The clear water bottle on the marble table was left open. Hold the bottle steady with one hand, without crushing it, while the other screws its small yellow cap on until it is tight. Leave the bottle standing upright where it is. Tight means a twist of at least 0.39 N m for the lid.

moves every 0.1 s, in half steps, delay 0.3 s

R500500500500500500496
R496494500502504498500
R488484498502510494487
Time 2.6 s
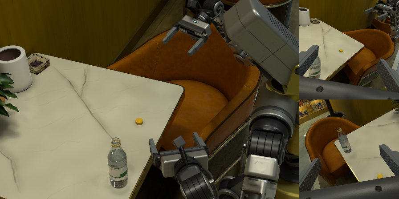C541 R524708561436536432429505570110e600747609 L516704446481524595598501520110e561754384

R476492494506522486500
R464514490512534478490
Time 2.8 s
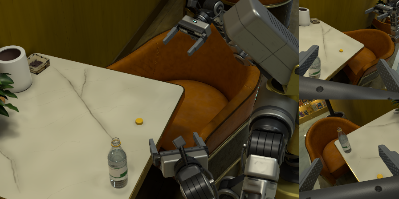C541 R524708561436536432429505570106e600747609 L516704446481524595598501520110e561754384

R458550489512540476500
R460588489512540476492
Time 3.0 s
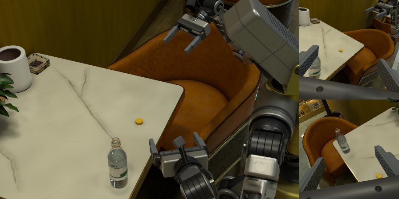C541 R522706560434539436433506574093e598745610 L516704446481524595598501520110e561754384

R466612490510536478500
R472618492510532482493
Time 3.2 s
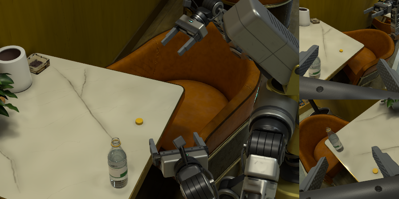C541 R517711559428550451448508585083e595739611 L516704446481523595598501520110e561754384

R476620494508528484500
R476618494508526484494
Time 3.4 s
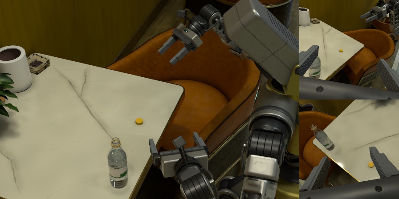C541 R514720558427556460458509590075e594740610 L516704446481524595598501520110e561754384

R476618496508524484500e496548468
R476618498508524484500e496548466
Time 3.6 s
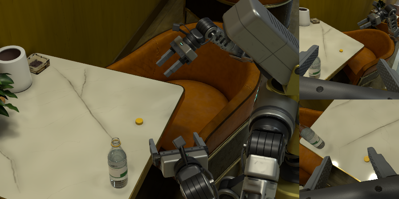C541 R510736557427563473471508595068e595745608 L516704446481523595598501520110e561754384

R478616498508526486500
R478610500508526486500
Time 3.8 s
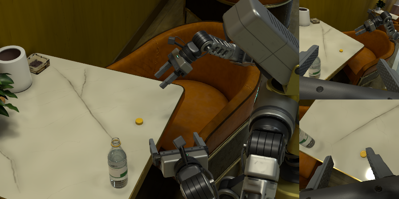C541 R508746556429567479478507597062e594748606 L516704446481524595598501520110e561754384

R480594502506522486500
R482576504506518488500
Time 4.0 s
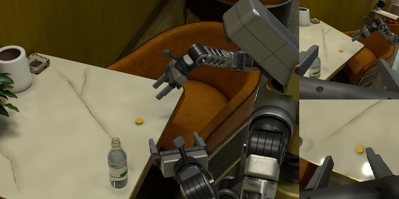C541 R505759556431572487488506599062e594753603 L516704446481524595598501520110e561754384

R486554502506514492500
R490534502504510494500
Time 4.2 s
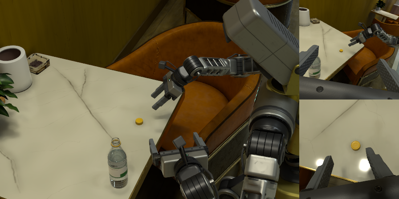C541 R503770556435575496497503600062e593757599 L516704446481524595598501520110e561754384

R496516502
R498506500
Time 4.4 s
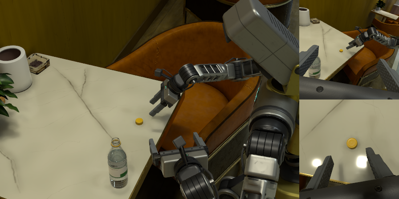C541 R501779557438578502505501600062e590760594 L516704446481524595598501520110e561754384

R500502500
hold
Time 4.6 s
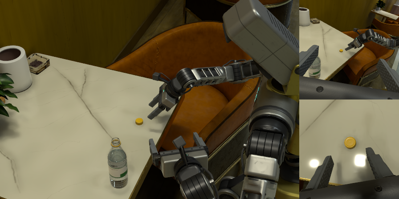C541 R500781557439579504507500600062e590761594 L516704446481524595598501520110e561754384

R500500500500500500495
R494506502
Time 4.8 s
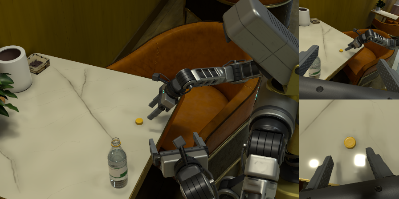C541 R500781557439579504507500600062e590761593 L516704446481524595598501520110e561754384

R484516502500502500491
R470530504
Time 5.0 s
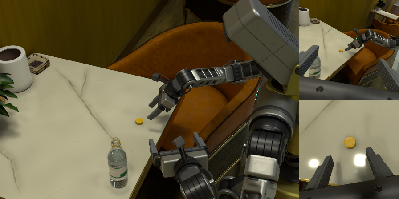C541 R500781557439579504507500600057e590761593 L516704446481523595598501520110e561754384

R458542505
R460542505500500500500
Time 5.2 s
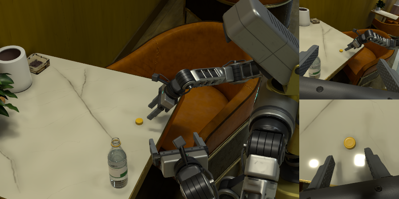C541 R499782557439579504507500600048e590761593 L516704446481523595598501520110e561754384

R470534502500500500497
R480526502
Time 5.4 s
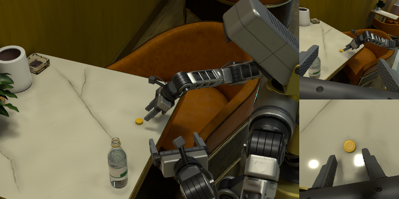C541 R496786558439579505508500600048e589762592 L516704446481523595598501520110e561754384

R484520502
R490512500
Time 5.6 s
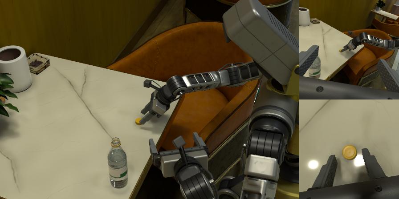C541 R491791558440580505508500600045e586762589 L516704446481523595598501520110e561754384

hold
hold
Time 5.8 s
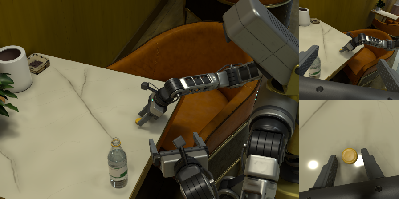C541 R489793558439579505508500600045e586763589 L516704446481523595598501520110e561754384

R500500502500500500460
R500500502500500500460
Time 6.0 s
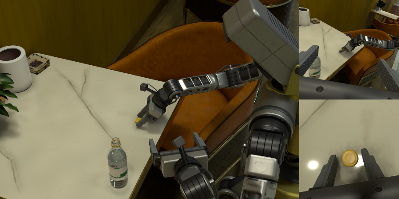C541 R488794558439579505507500600045e585763588 L516704446481523595598501520110e561754384

R500500502500500500460
R500500500500500500490
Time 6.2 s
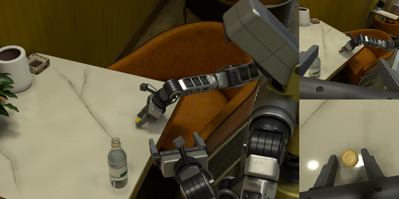C541 R488794558439579505507500600045e585763588 L516704446481523595598501520110e561754384

R500500500500500500490
R500500500500502500490
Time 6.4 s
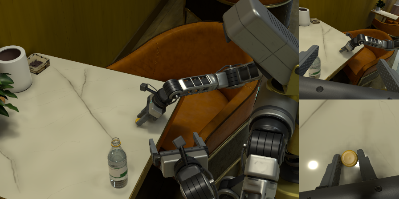C541 R488794558439579505507500600031e585763588 L516704446481523595598501520110e561754384

hold
hold
hold
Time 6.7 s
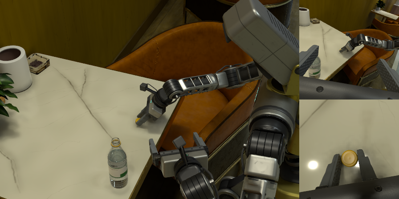C541 R488794558439579505508500600030e585763588 L516704446481523595598501520110e561754384

hold
R500486498498494500500
R500466494498488502500
R498434484498480506500
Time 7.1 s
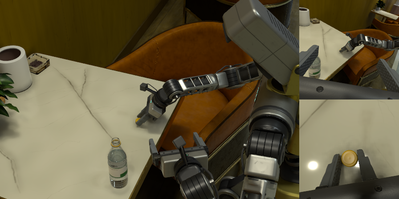C541 R488794558439579505508500600030e585763588 L516704446481523595598501520110e561754384

R496410470496472508500
R493396456496466510500
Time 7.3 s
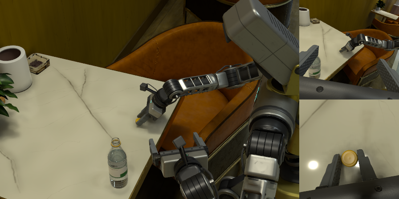C541 R488792558439579503505501600030e585762589 L516704446481523595598501520110e561754384

R493392442496466510500
R493392428496466510500
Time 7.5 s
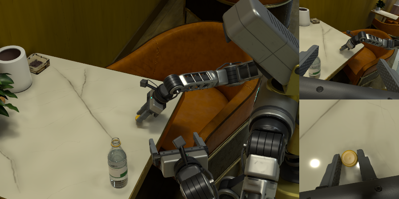C541 R488787557438578499500501600030e585761590 L516704446481523595598501520110e561754384

R493398420496468510500
R493406412494468510500
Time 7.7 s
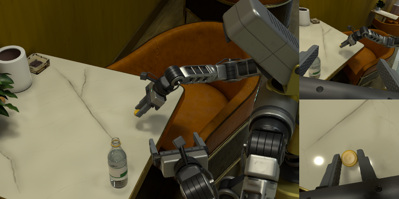C541 R488773551435575488484502599030e580755592 L516704446481523595598501520110e561754384

R493412406494468510500
R493420400496466510500
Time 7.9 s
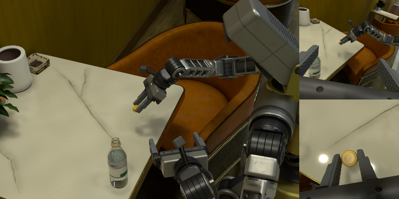C541 R487761542434572479472503596030e575751591 L516704446481523595598501520110e561754384

R493430392496466510500
R491446388496468510500
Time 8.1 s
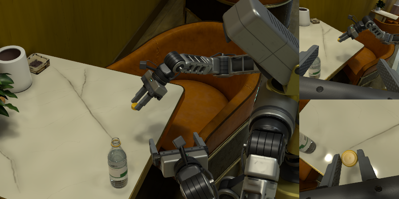C541 R486751533435569469461504592030e569748588 L516704446481523595598501520110e561754384

R493460390496468510500
R495476404496472510500
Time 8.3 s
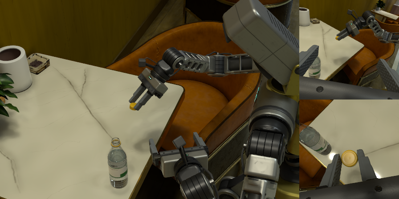C541 R485743522437567460449503586030e563744583 L516704446481523595598501520110e561754384

R495490424496478508500
R497500448496484504500
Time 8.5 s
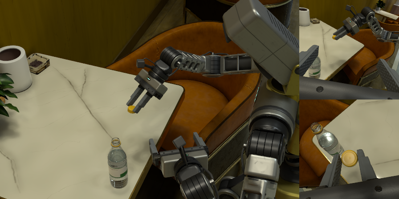C541 R485738512439565454441502581030e561743580 L516704446481523595598501520110e561754384

R500502468498490502500
R500502486498496502500
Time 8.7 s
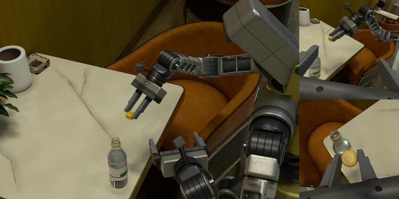C541 R484735500443561445431501573030e556741573 L516704446481523595598501520110e561754384

hold
hold
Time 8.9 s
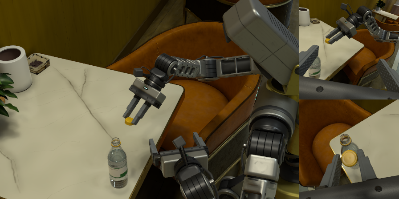C541 R483735495445560442428501569030e555741571 L516704446481523595598501520110e561754384

hold
hold
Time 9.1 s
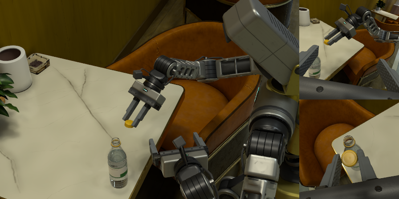C541 R484736493446559441427501568030e555741571 L516704446481523595598501520110e561754384

R494500494
R486500484
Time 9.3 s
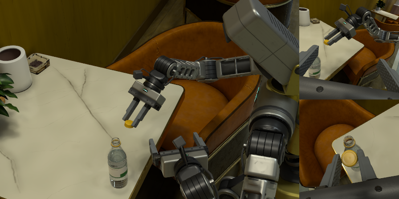C541 R484736494445559441427501568030e555741571 L516704446481523595598501520110e561754384

R478502476502500500500
R474504472
R472506470e488494466
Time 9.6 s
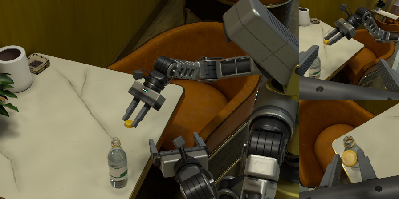C541 R483736493445559441427501568030e555741570 L516704446481524595598501520110e561754384

R474506472e490496466
R478510476
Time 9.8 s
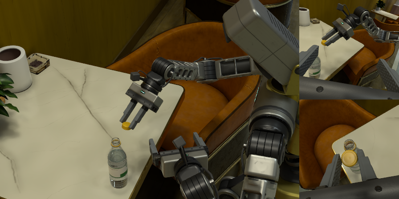C541 R480736490446560441427500568030e553739566 L516704446481523595598501520110e561754384

R484512482
R490512490
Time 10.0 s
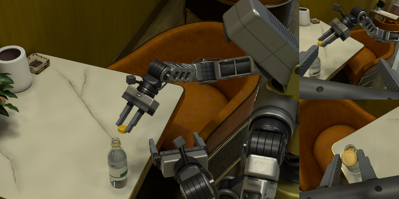C541 R477737487446560441427500568030e551739562 L516704446481523595598501520110e561754384

R496510496
R498510498500498500500
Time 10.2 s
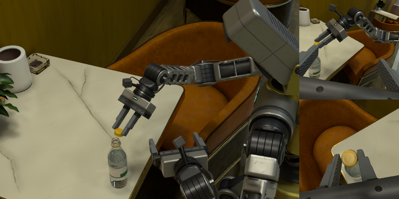C541 R475738484446560441427500568030e551738560 L516704446481523595598501520110e561754384

R500508500
R498506498
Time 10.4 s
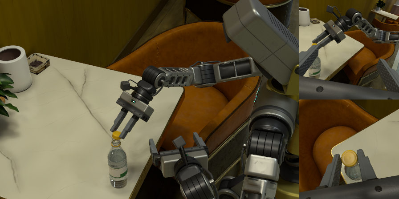C541 R474739483445560441427500568030e551738560 L516704446481524595598501520110e561754384

R496502496
R496500494
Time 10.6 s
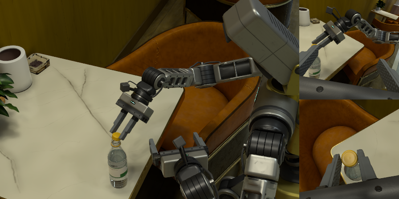C541 R474740483446560441426500568030e551739560 L516704446481524595598501520110e561754384

R496500496502500500500
R496502496512500490500
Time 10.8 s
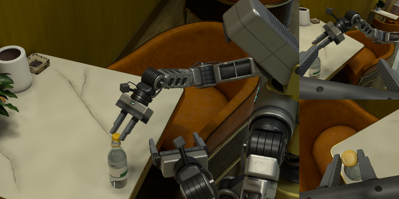C541 R474740483446560441426500567030e551739560 L516704446481523595598501520110e561754384

R496504496522500480500
R498506496528500476500
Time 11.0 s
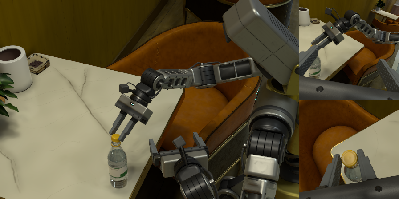C541 R473740482446560441426500567030e551739559 L516704446481523595598501520110e561754384

R498506498526500478500
R500504500516502486500
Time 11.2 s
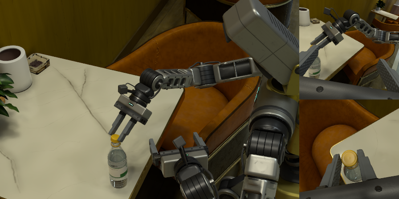C541 R473741482449566444426500567030e548733556 L516704446481524595598501520110e561754384

R502506502
R502506502
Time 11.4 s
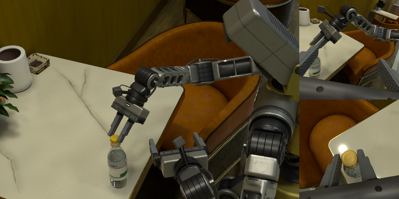C541 R472742482456576452426500567030e546727551 L516704446481523595598501520110e561754384

R502506502
hold
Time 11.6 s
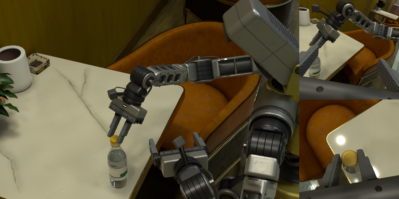C541 R472742482459579456427500568030e546725550 L516704446481523595598501520110e561754384

hold
hold
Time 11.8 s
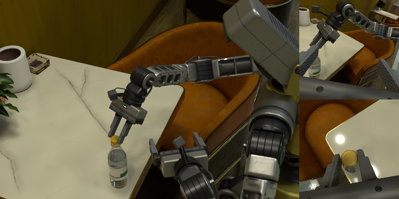C541 R473743482458579456427500568030e546726550 L516704446481524595598501520110e561754384

R500502500500500498529
hold
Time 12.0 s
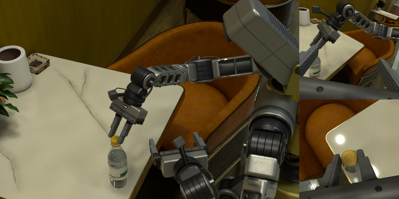C541 R473743482458579455427500568030e546726551 L516704446481523595598501520110e561754384

hold
hold
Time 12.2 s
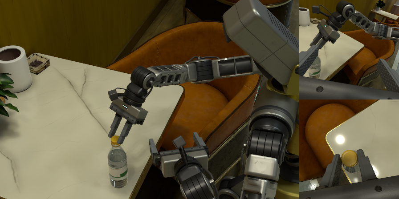C541 R473743482458579455427500568030e546726551 L516704446481523595598501520110e561754384

R502500504498500504521 L498500502500496498500
R510502508494502508500 L492500506498488492500
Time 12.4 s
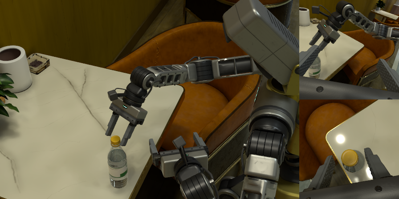C541 R473743482459580455427500568059e546726550 L516704446481523595598501520110e561754384

R518512516488504512500 L482502512496476482496
R524526522480506520500 L472502518494462472500
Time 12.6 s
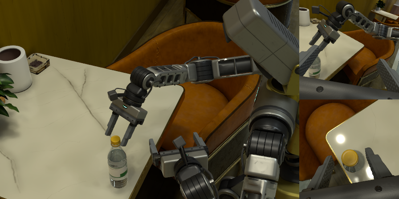C541 R473743482459579455427500568074e546727551 L516704446480523595598500520110e561754384

R522544520474508526500 L466502522494452466496
R514562510472508530500e561606541 L464502524494446462500
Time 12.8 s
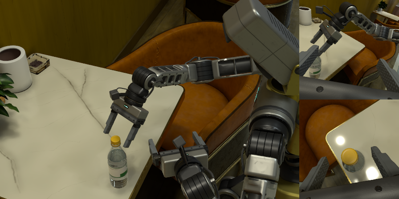C541 R474743483456578454427499568080e547728553 L516704447478524594597498524110e561754384

R502572498472508530500 L464502522494444462496
R492576490474508528500 L464504520493446460500
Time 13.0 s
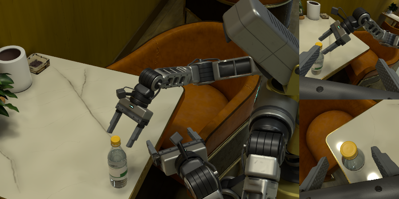C541 R477747486448568449429499571080e553741563 L512704449465531588590486541102e562748380

R482574484476508526500 L466504520493446460496
R472572480476508524500 L468506520493444460500
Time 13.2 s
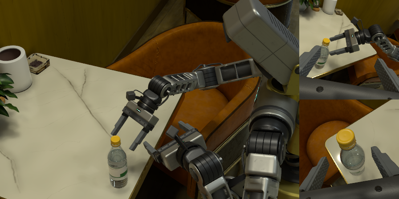C541 R478754486439556444432498573080e560753565 L508704452453539579577476559098e560739376

R472560478480506520496 L470506520494444462496
R476544482486504516500 L470508518494444462500
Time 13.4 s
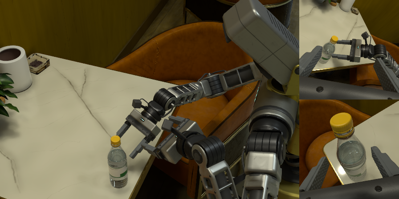C541 R477760485434547442433498575080e563757565 L505705454446546570565470570098e558734375

R480528486492504510496 L472510518493446460495
R486522490496502504500 L474514520493446460500
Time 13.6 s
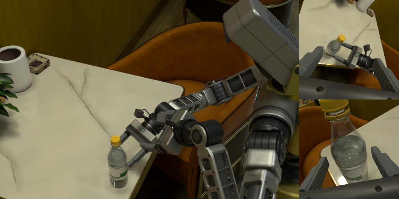C541 R473770483427533440436499577080e569765560 L501705456440559553538463584090e551714373

R492512492498500500496 L466522532495448460496
R496506498 L453536551495456458500e441402583
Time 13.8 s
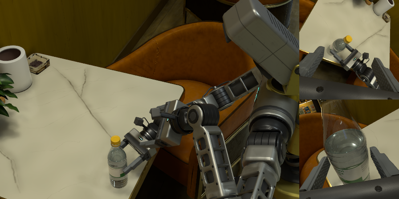C541 R471774481425527440437499578072e570766557 L497706458439569539515461591085e546699377

R498500500500500500496 L443552565497464458496e431424597
L439562571497468460500e429448603
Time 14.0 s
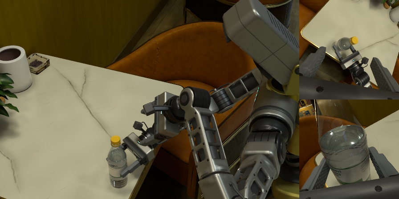C541 R470776480424525440438500578068e569766556 L494708461444579526491463593081e541686383

R500500500500500500496 L445564563500472464496
L457560551500478470500
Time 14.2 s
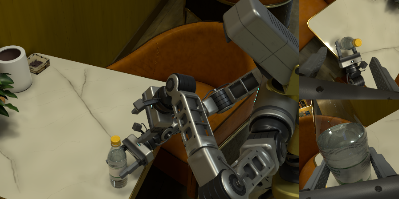C541 R470776480424526440438500578068e569766556 L490711465451585518475466591081e538681388

R500502500500500500496 L470546536500484478496
L482532522502490486500
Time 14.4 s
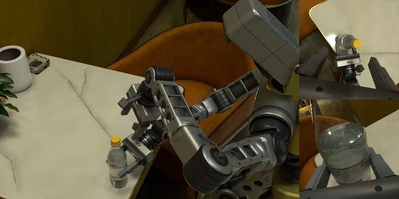C541 R469776480424525440438500578062e569766556 L482720474466593510456474586073e527674404

R500500500502500500496 L490518510502494492496
L496506504
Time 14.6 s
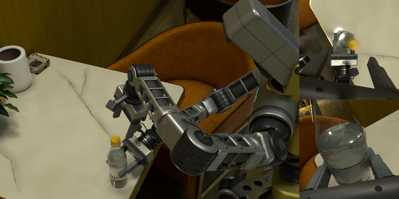C541 R469776480424525440438500578061e569766556 L478726479476597508447480582069e522674412

R500502500500500500496 L500500502500500500497
L500498500
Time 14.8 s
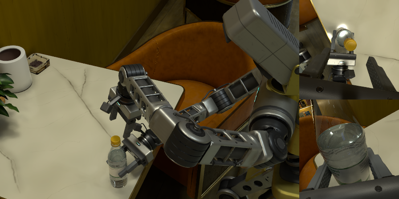C541 R469776480424525440438500578060e569766556 L477728481479598507444482581069e521674413

R500502500500500500506
hold
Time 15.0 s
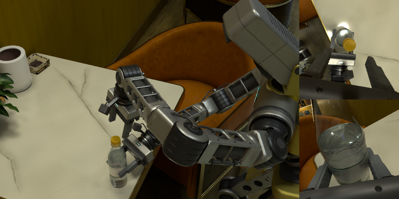C541 R469776480424526440438500578059e569766556 L476729482481598507442483580065e521674414

R500502500500500500506
hold
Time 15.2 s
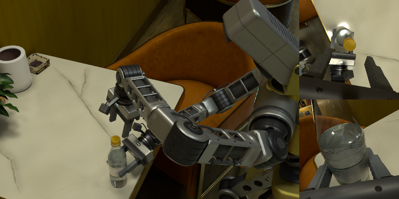C541 R469776480424525440438500578058e569766556 L476729482480598507443483580062e521674414

L498504500500496498500
R500502500500500500506 L496510500500490494493
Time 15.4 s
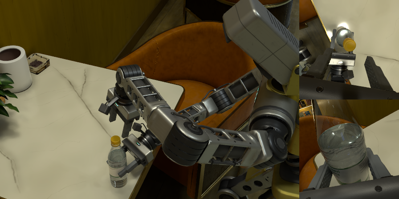C541 R469776480424525440438500578057e569766556 L476729482480598507443482580062e521674414

L494520502498480490500
L492528504498472486494
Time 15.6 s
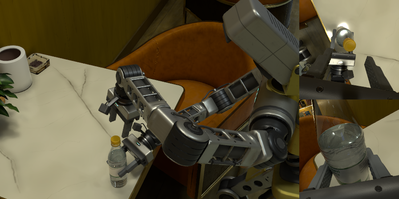C541 R469776480424525440438500578057e569766556 L476729482480598507442482580062e521674414

L488534504498466484500e480512530
L488534504498466482500e478516530
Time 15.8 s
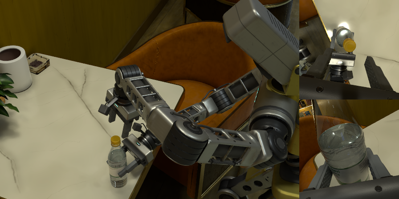C541 R469776480424525440438500578057e569766556 L476730482482598507440483578055e520674415

L492532504498468484500e482514526
L496528504498472488500
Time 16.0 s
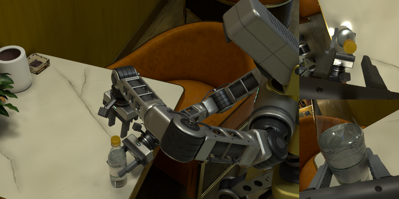C541 R469776480424525440438500578057e569766556 L475734482488599504429489569049e518675419

L498524500498482492500
L500520500500490494496
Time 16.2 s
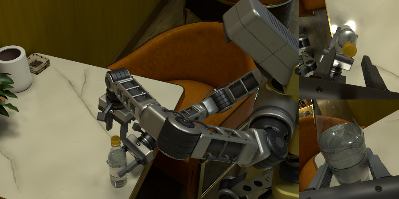C541 R469776480424525440438500578057e569766556 L474736482493600502422493562049e517676421

L500520500
L500518500500498500460
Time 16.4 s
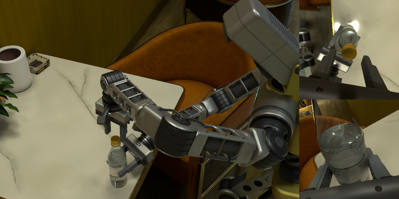C541 R469776480424525440438500578057e569766556 L473740483498600500414498552049e515678424

L500510500500500500460
L500506500500500500490
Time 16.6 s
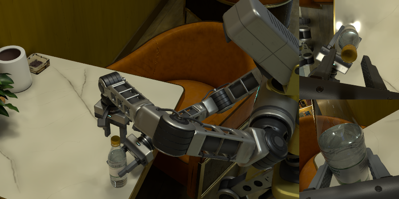C541 R469776480424525440438500578057e569766556 L473742483500600500413500549045e514679424

L500506500500500500490
L500506500500504500490
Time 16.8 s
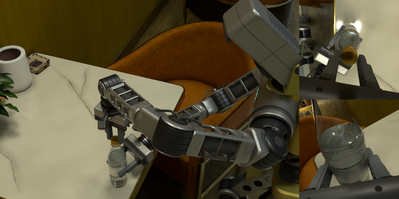C541 R469776480424525440438500578057e569766556 L473743483500600500413500549031e514679424

L500506500500524500500
L500506500500548500500
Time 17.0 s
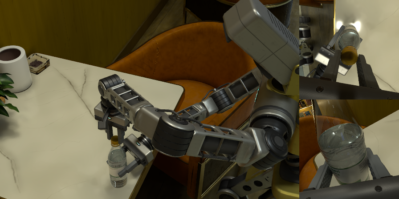C541 R469776480424525440438500578057e569766556 L473743483500600500413500549031e514679424

L500506500500576500500e494518494
L500506500500598500500
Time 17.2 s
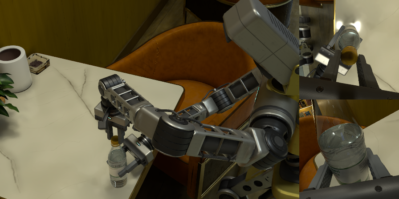C541 R469776480424525440438500578057e569766556 L473743483500600500413500549031e514679424

L500506500500608500500
L500506500500610500500e494518494
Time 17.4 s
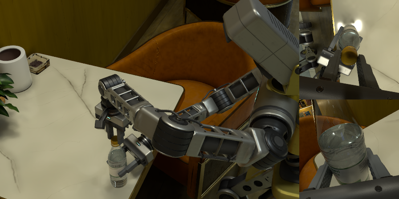C541 R469776480424525440438500578057e569766556 L473743483500600500427500568031e514680424

L498506500500612500500
L498506500500612500500
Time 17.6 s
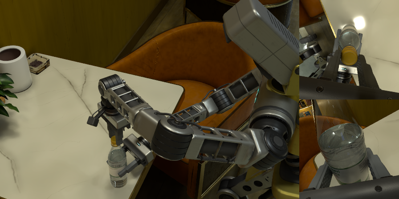C541 R469776480424525440438500578057e569766556 L473743483500600500448500586031e513681423

L500506500500610500500
L500506500502610500500
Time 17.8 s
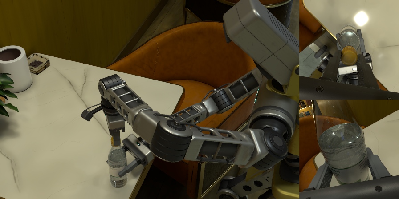C541 R469776480424525440438500578057e569766556 L473744483500600500496500600031e513683423

L500506500502610500500e500496500
L500506502500610500500
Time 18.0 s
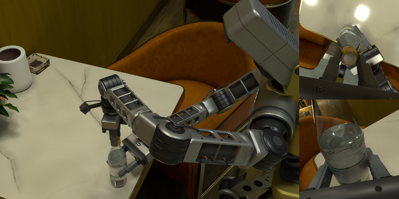C541 R469776480424525440438500578057e569766556 L473744483500600500527500596031e513684423

L500506502500612500500
L500506502502612498500
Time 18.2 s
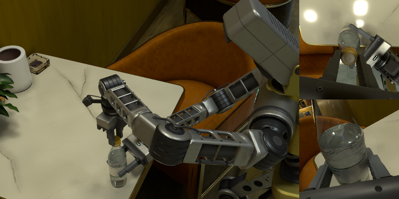C541 R469776480424525440438500578057e569766556 L473744483500600500570500572031e513684422

L500506500502610498500e500498502
L500506502500610498500
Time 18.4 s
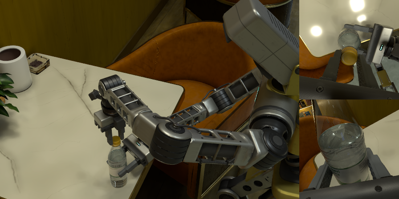C541 R469776480424525440438500578057e569766556 L473744483500600499592501539031e513683423

L502506502500610498500
L502506502500610498500
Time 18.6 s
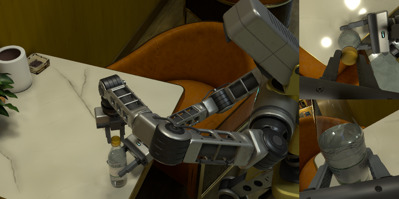C541 R469776480424525440438500578057e569766556 L473744483500600500600500509031e512684422

L502506500502612498500
L500506500500612498500
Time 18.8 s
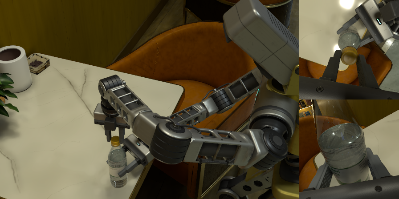C541 R469776480424525440438500578057e569766556 L473744483500600500595500470031e513683423

L500506500500610498500e502492504
L502506502500608498500
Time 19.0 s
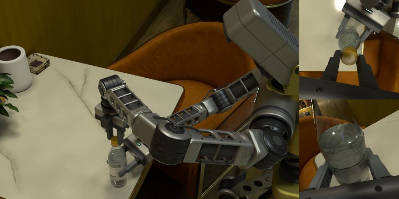C541 R469776480424525440438500578057e569766556 L473744483499600500576500435031e512684423

L502506500500602500500
L502506500500590500500
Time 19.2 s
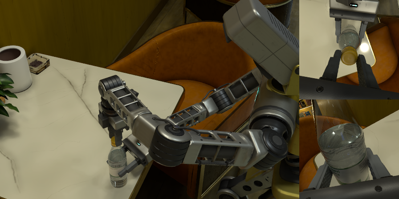C541 R469776480424525440438500578057e569766556 L473744483500600500544500410031e512685422

L500506500500576500500
R500502498500498498506 L500506500498564500500
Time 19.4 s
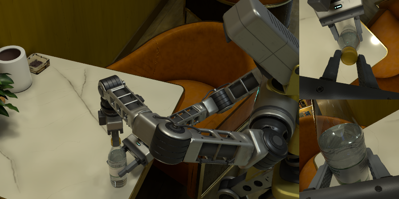C541 R469776480424525440438500578057e569766556 L473744483500600500497500400031e513684422

L500506500498552498500
R500500498 L500506500500542498500e496512498
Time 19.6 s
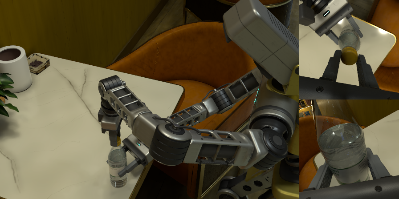C541 R469776480424525440438500579057e570766555 L473744483500600501468501405031e512684422

L500504500500528500500
R500500498500496500500
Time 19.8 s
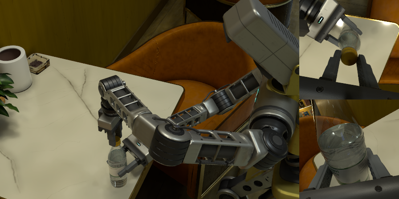C541 R469776480424526441439500579057e570766555 L473744483500600500450500414031e512684422

L502504500
hold
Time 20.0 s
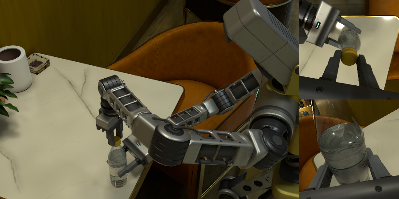C541 R469776480423526441439500579057e570766555 L473744483500600500440500420031e512685422

hold
hold
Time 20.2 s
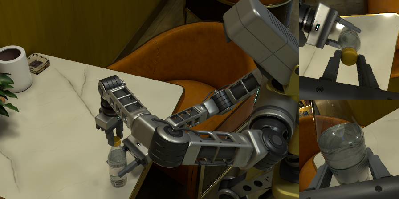C541 R469776480423526441439500579057e570767554 L473744483500600500439500421031e512685422

R502500498500496500529 L500504500500506500526
hold
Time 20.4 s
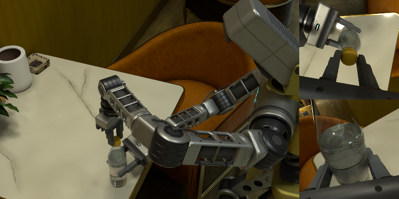C541 R469776480423526441439500579057e570767555 L473744483500600500439500421031e512685422

L500504500
hold
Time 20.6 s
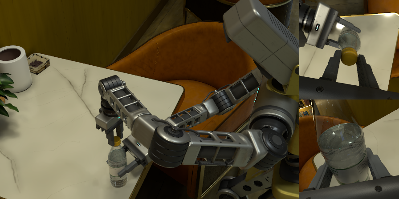C541 R469776480423526441439500579057e570767555 L473744483500600500439500421031e512685422

R506500502 L502492500500502502500
R514498510502500498500 L502476500502500506500
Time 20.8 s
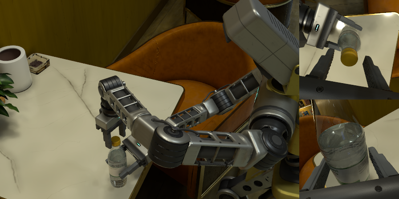C541 R469777480424526441438500579085e569766555 L473745483500600500438500422057e512686422

R530496524504500496505 L510456496504500514507
R548492537504500494500 L526436490508500522500
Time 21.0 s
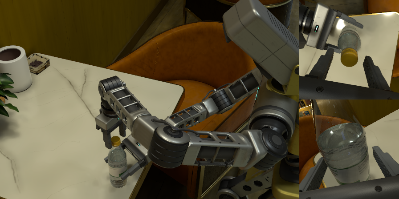C541 R469776480424526440438500578086e569766556 L473745483500600500437500422057e512685422

R561486549506500494506 L546430481510500526506e539478433
R567478551508500492500 L564440475512500528500e545490423
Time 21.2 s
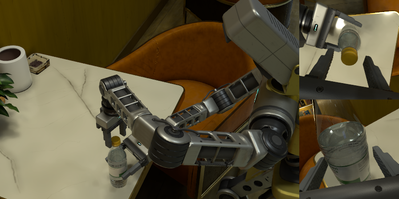C541 R472776481425527440438500578091e572768558 L474742483497600501437499422057e514683419

R563470549508500488507 L570458473510500526500e547496425
R559458545510500486500e513486556 L568474475508500524500e541504437
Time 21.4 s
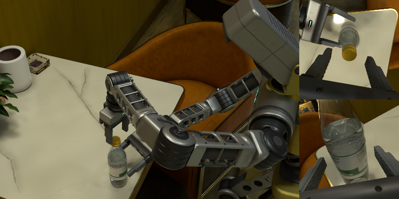C541 R476775485425529441438500578091e574769561 L476736482490599504437497422064e516681416

R546450537510498488500e499478546 L554488479506500518500
R532448526510498488500e486476528 L536496486504500510500
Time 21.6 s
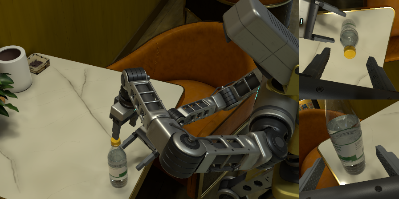C541 R485772492426534442438499578104e580771569 L484728478477597509438493422069e523680404

R518458514508500490500e480478514 L520500492502500504500
R508470506506500494500
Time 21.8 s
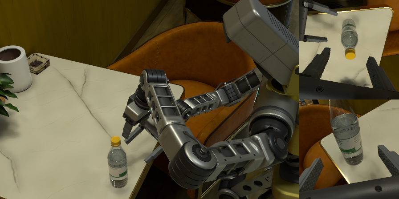C541 R491768496428540443438500578104e580768575 L491726476468594512439489422069e527681399

R502484502
R500492500
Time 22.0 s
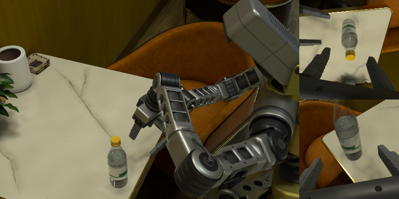C541 R494762499430545444437500578104e578766576 L495725475465593513439489422069e528682397

hold
hold
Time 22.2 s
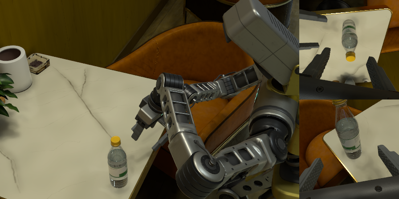C541 R494759499431547445438499578104e577765577 L495726474465593514439489421069e528682396

hold
hold
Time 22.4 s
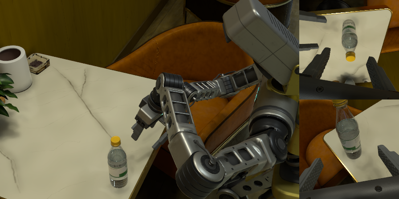C541 R494759499431547445437499578104e577765577 L495726474465593513439489422069e528682397

hold
hold
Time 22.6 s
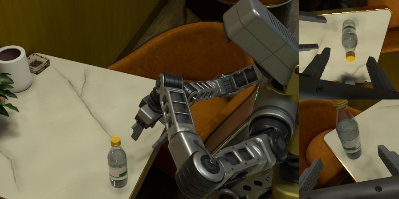C541 R494759499431547445437499578104e577765577 L495726474465593513439489422069e528682397

hold
hold
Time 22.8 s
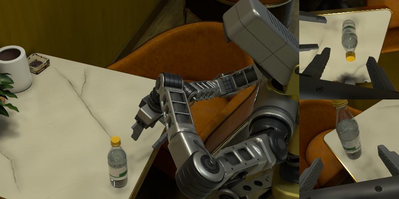C541 R494759499431547445437499578104e577765577 L495726474465593513439489422069e528682397

hold
hold
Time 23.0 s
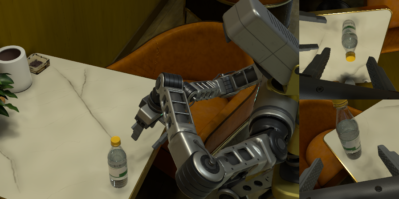C541 R494759499431547445437499578104e577765577 L495726474465593513439489422069e528682397

hold
hold
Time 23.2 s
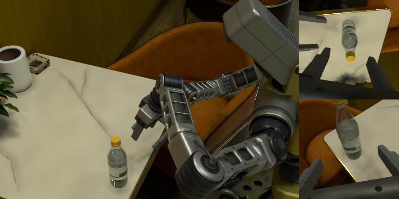C541 R494759499431547445437499578104e577765577 L495726474465593513439489422069e528682397

done
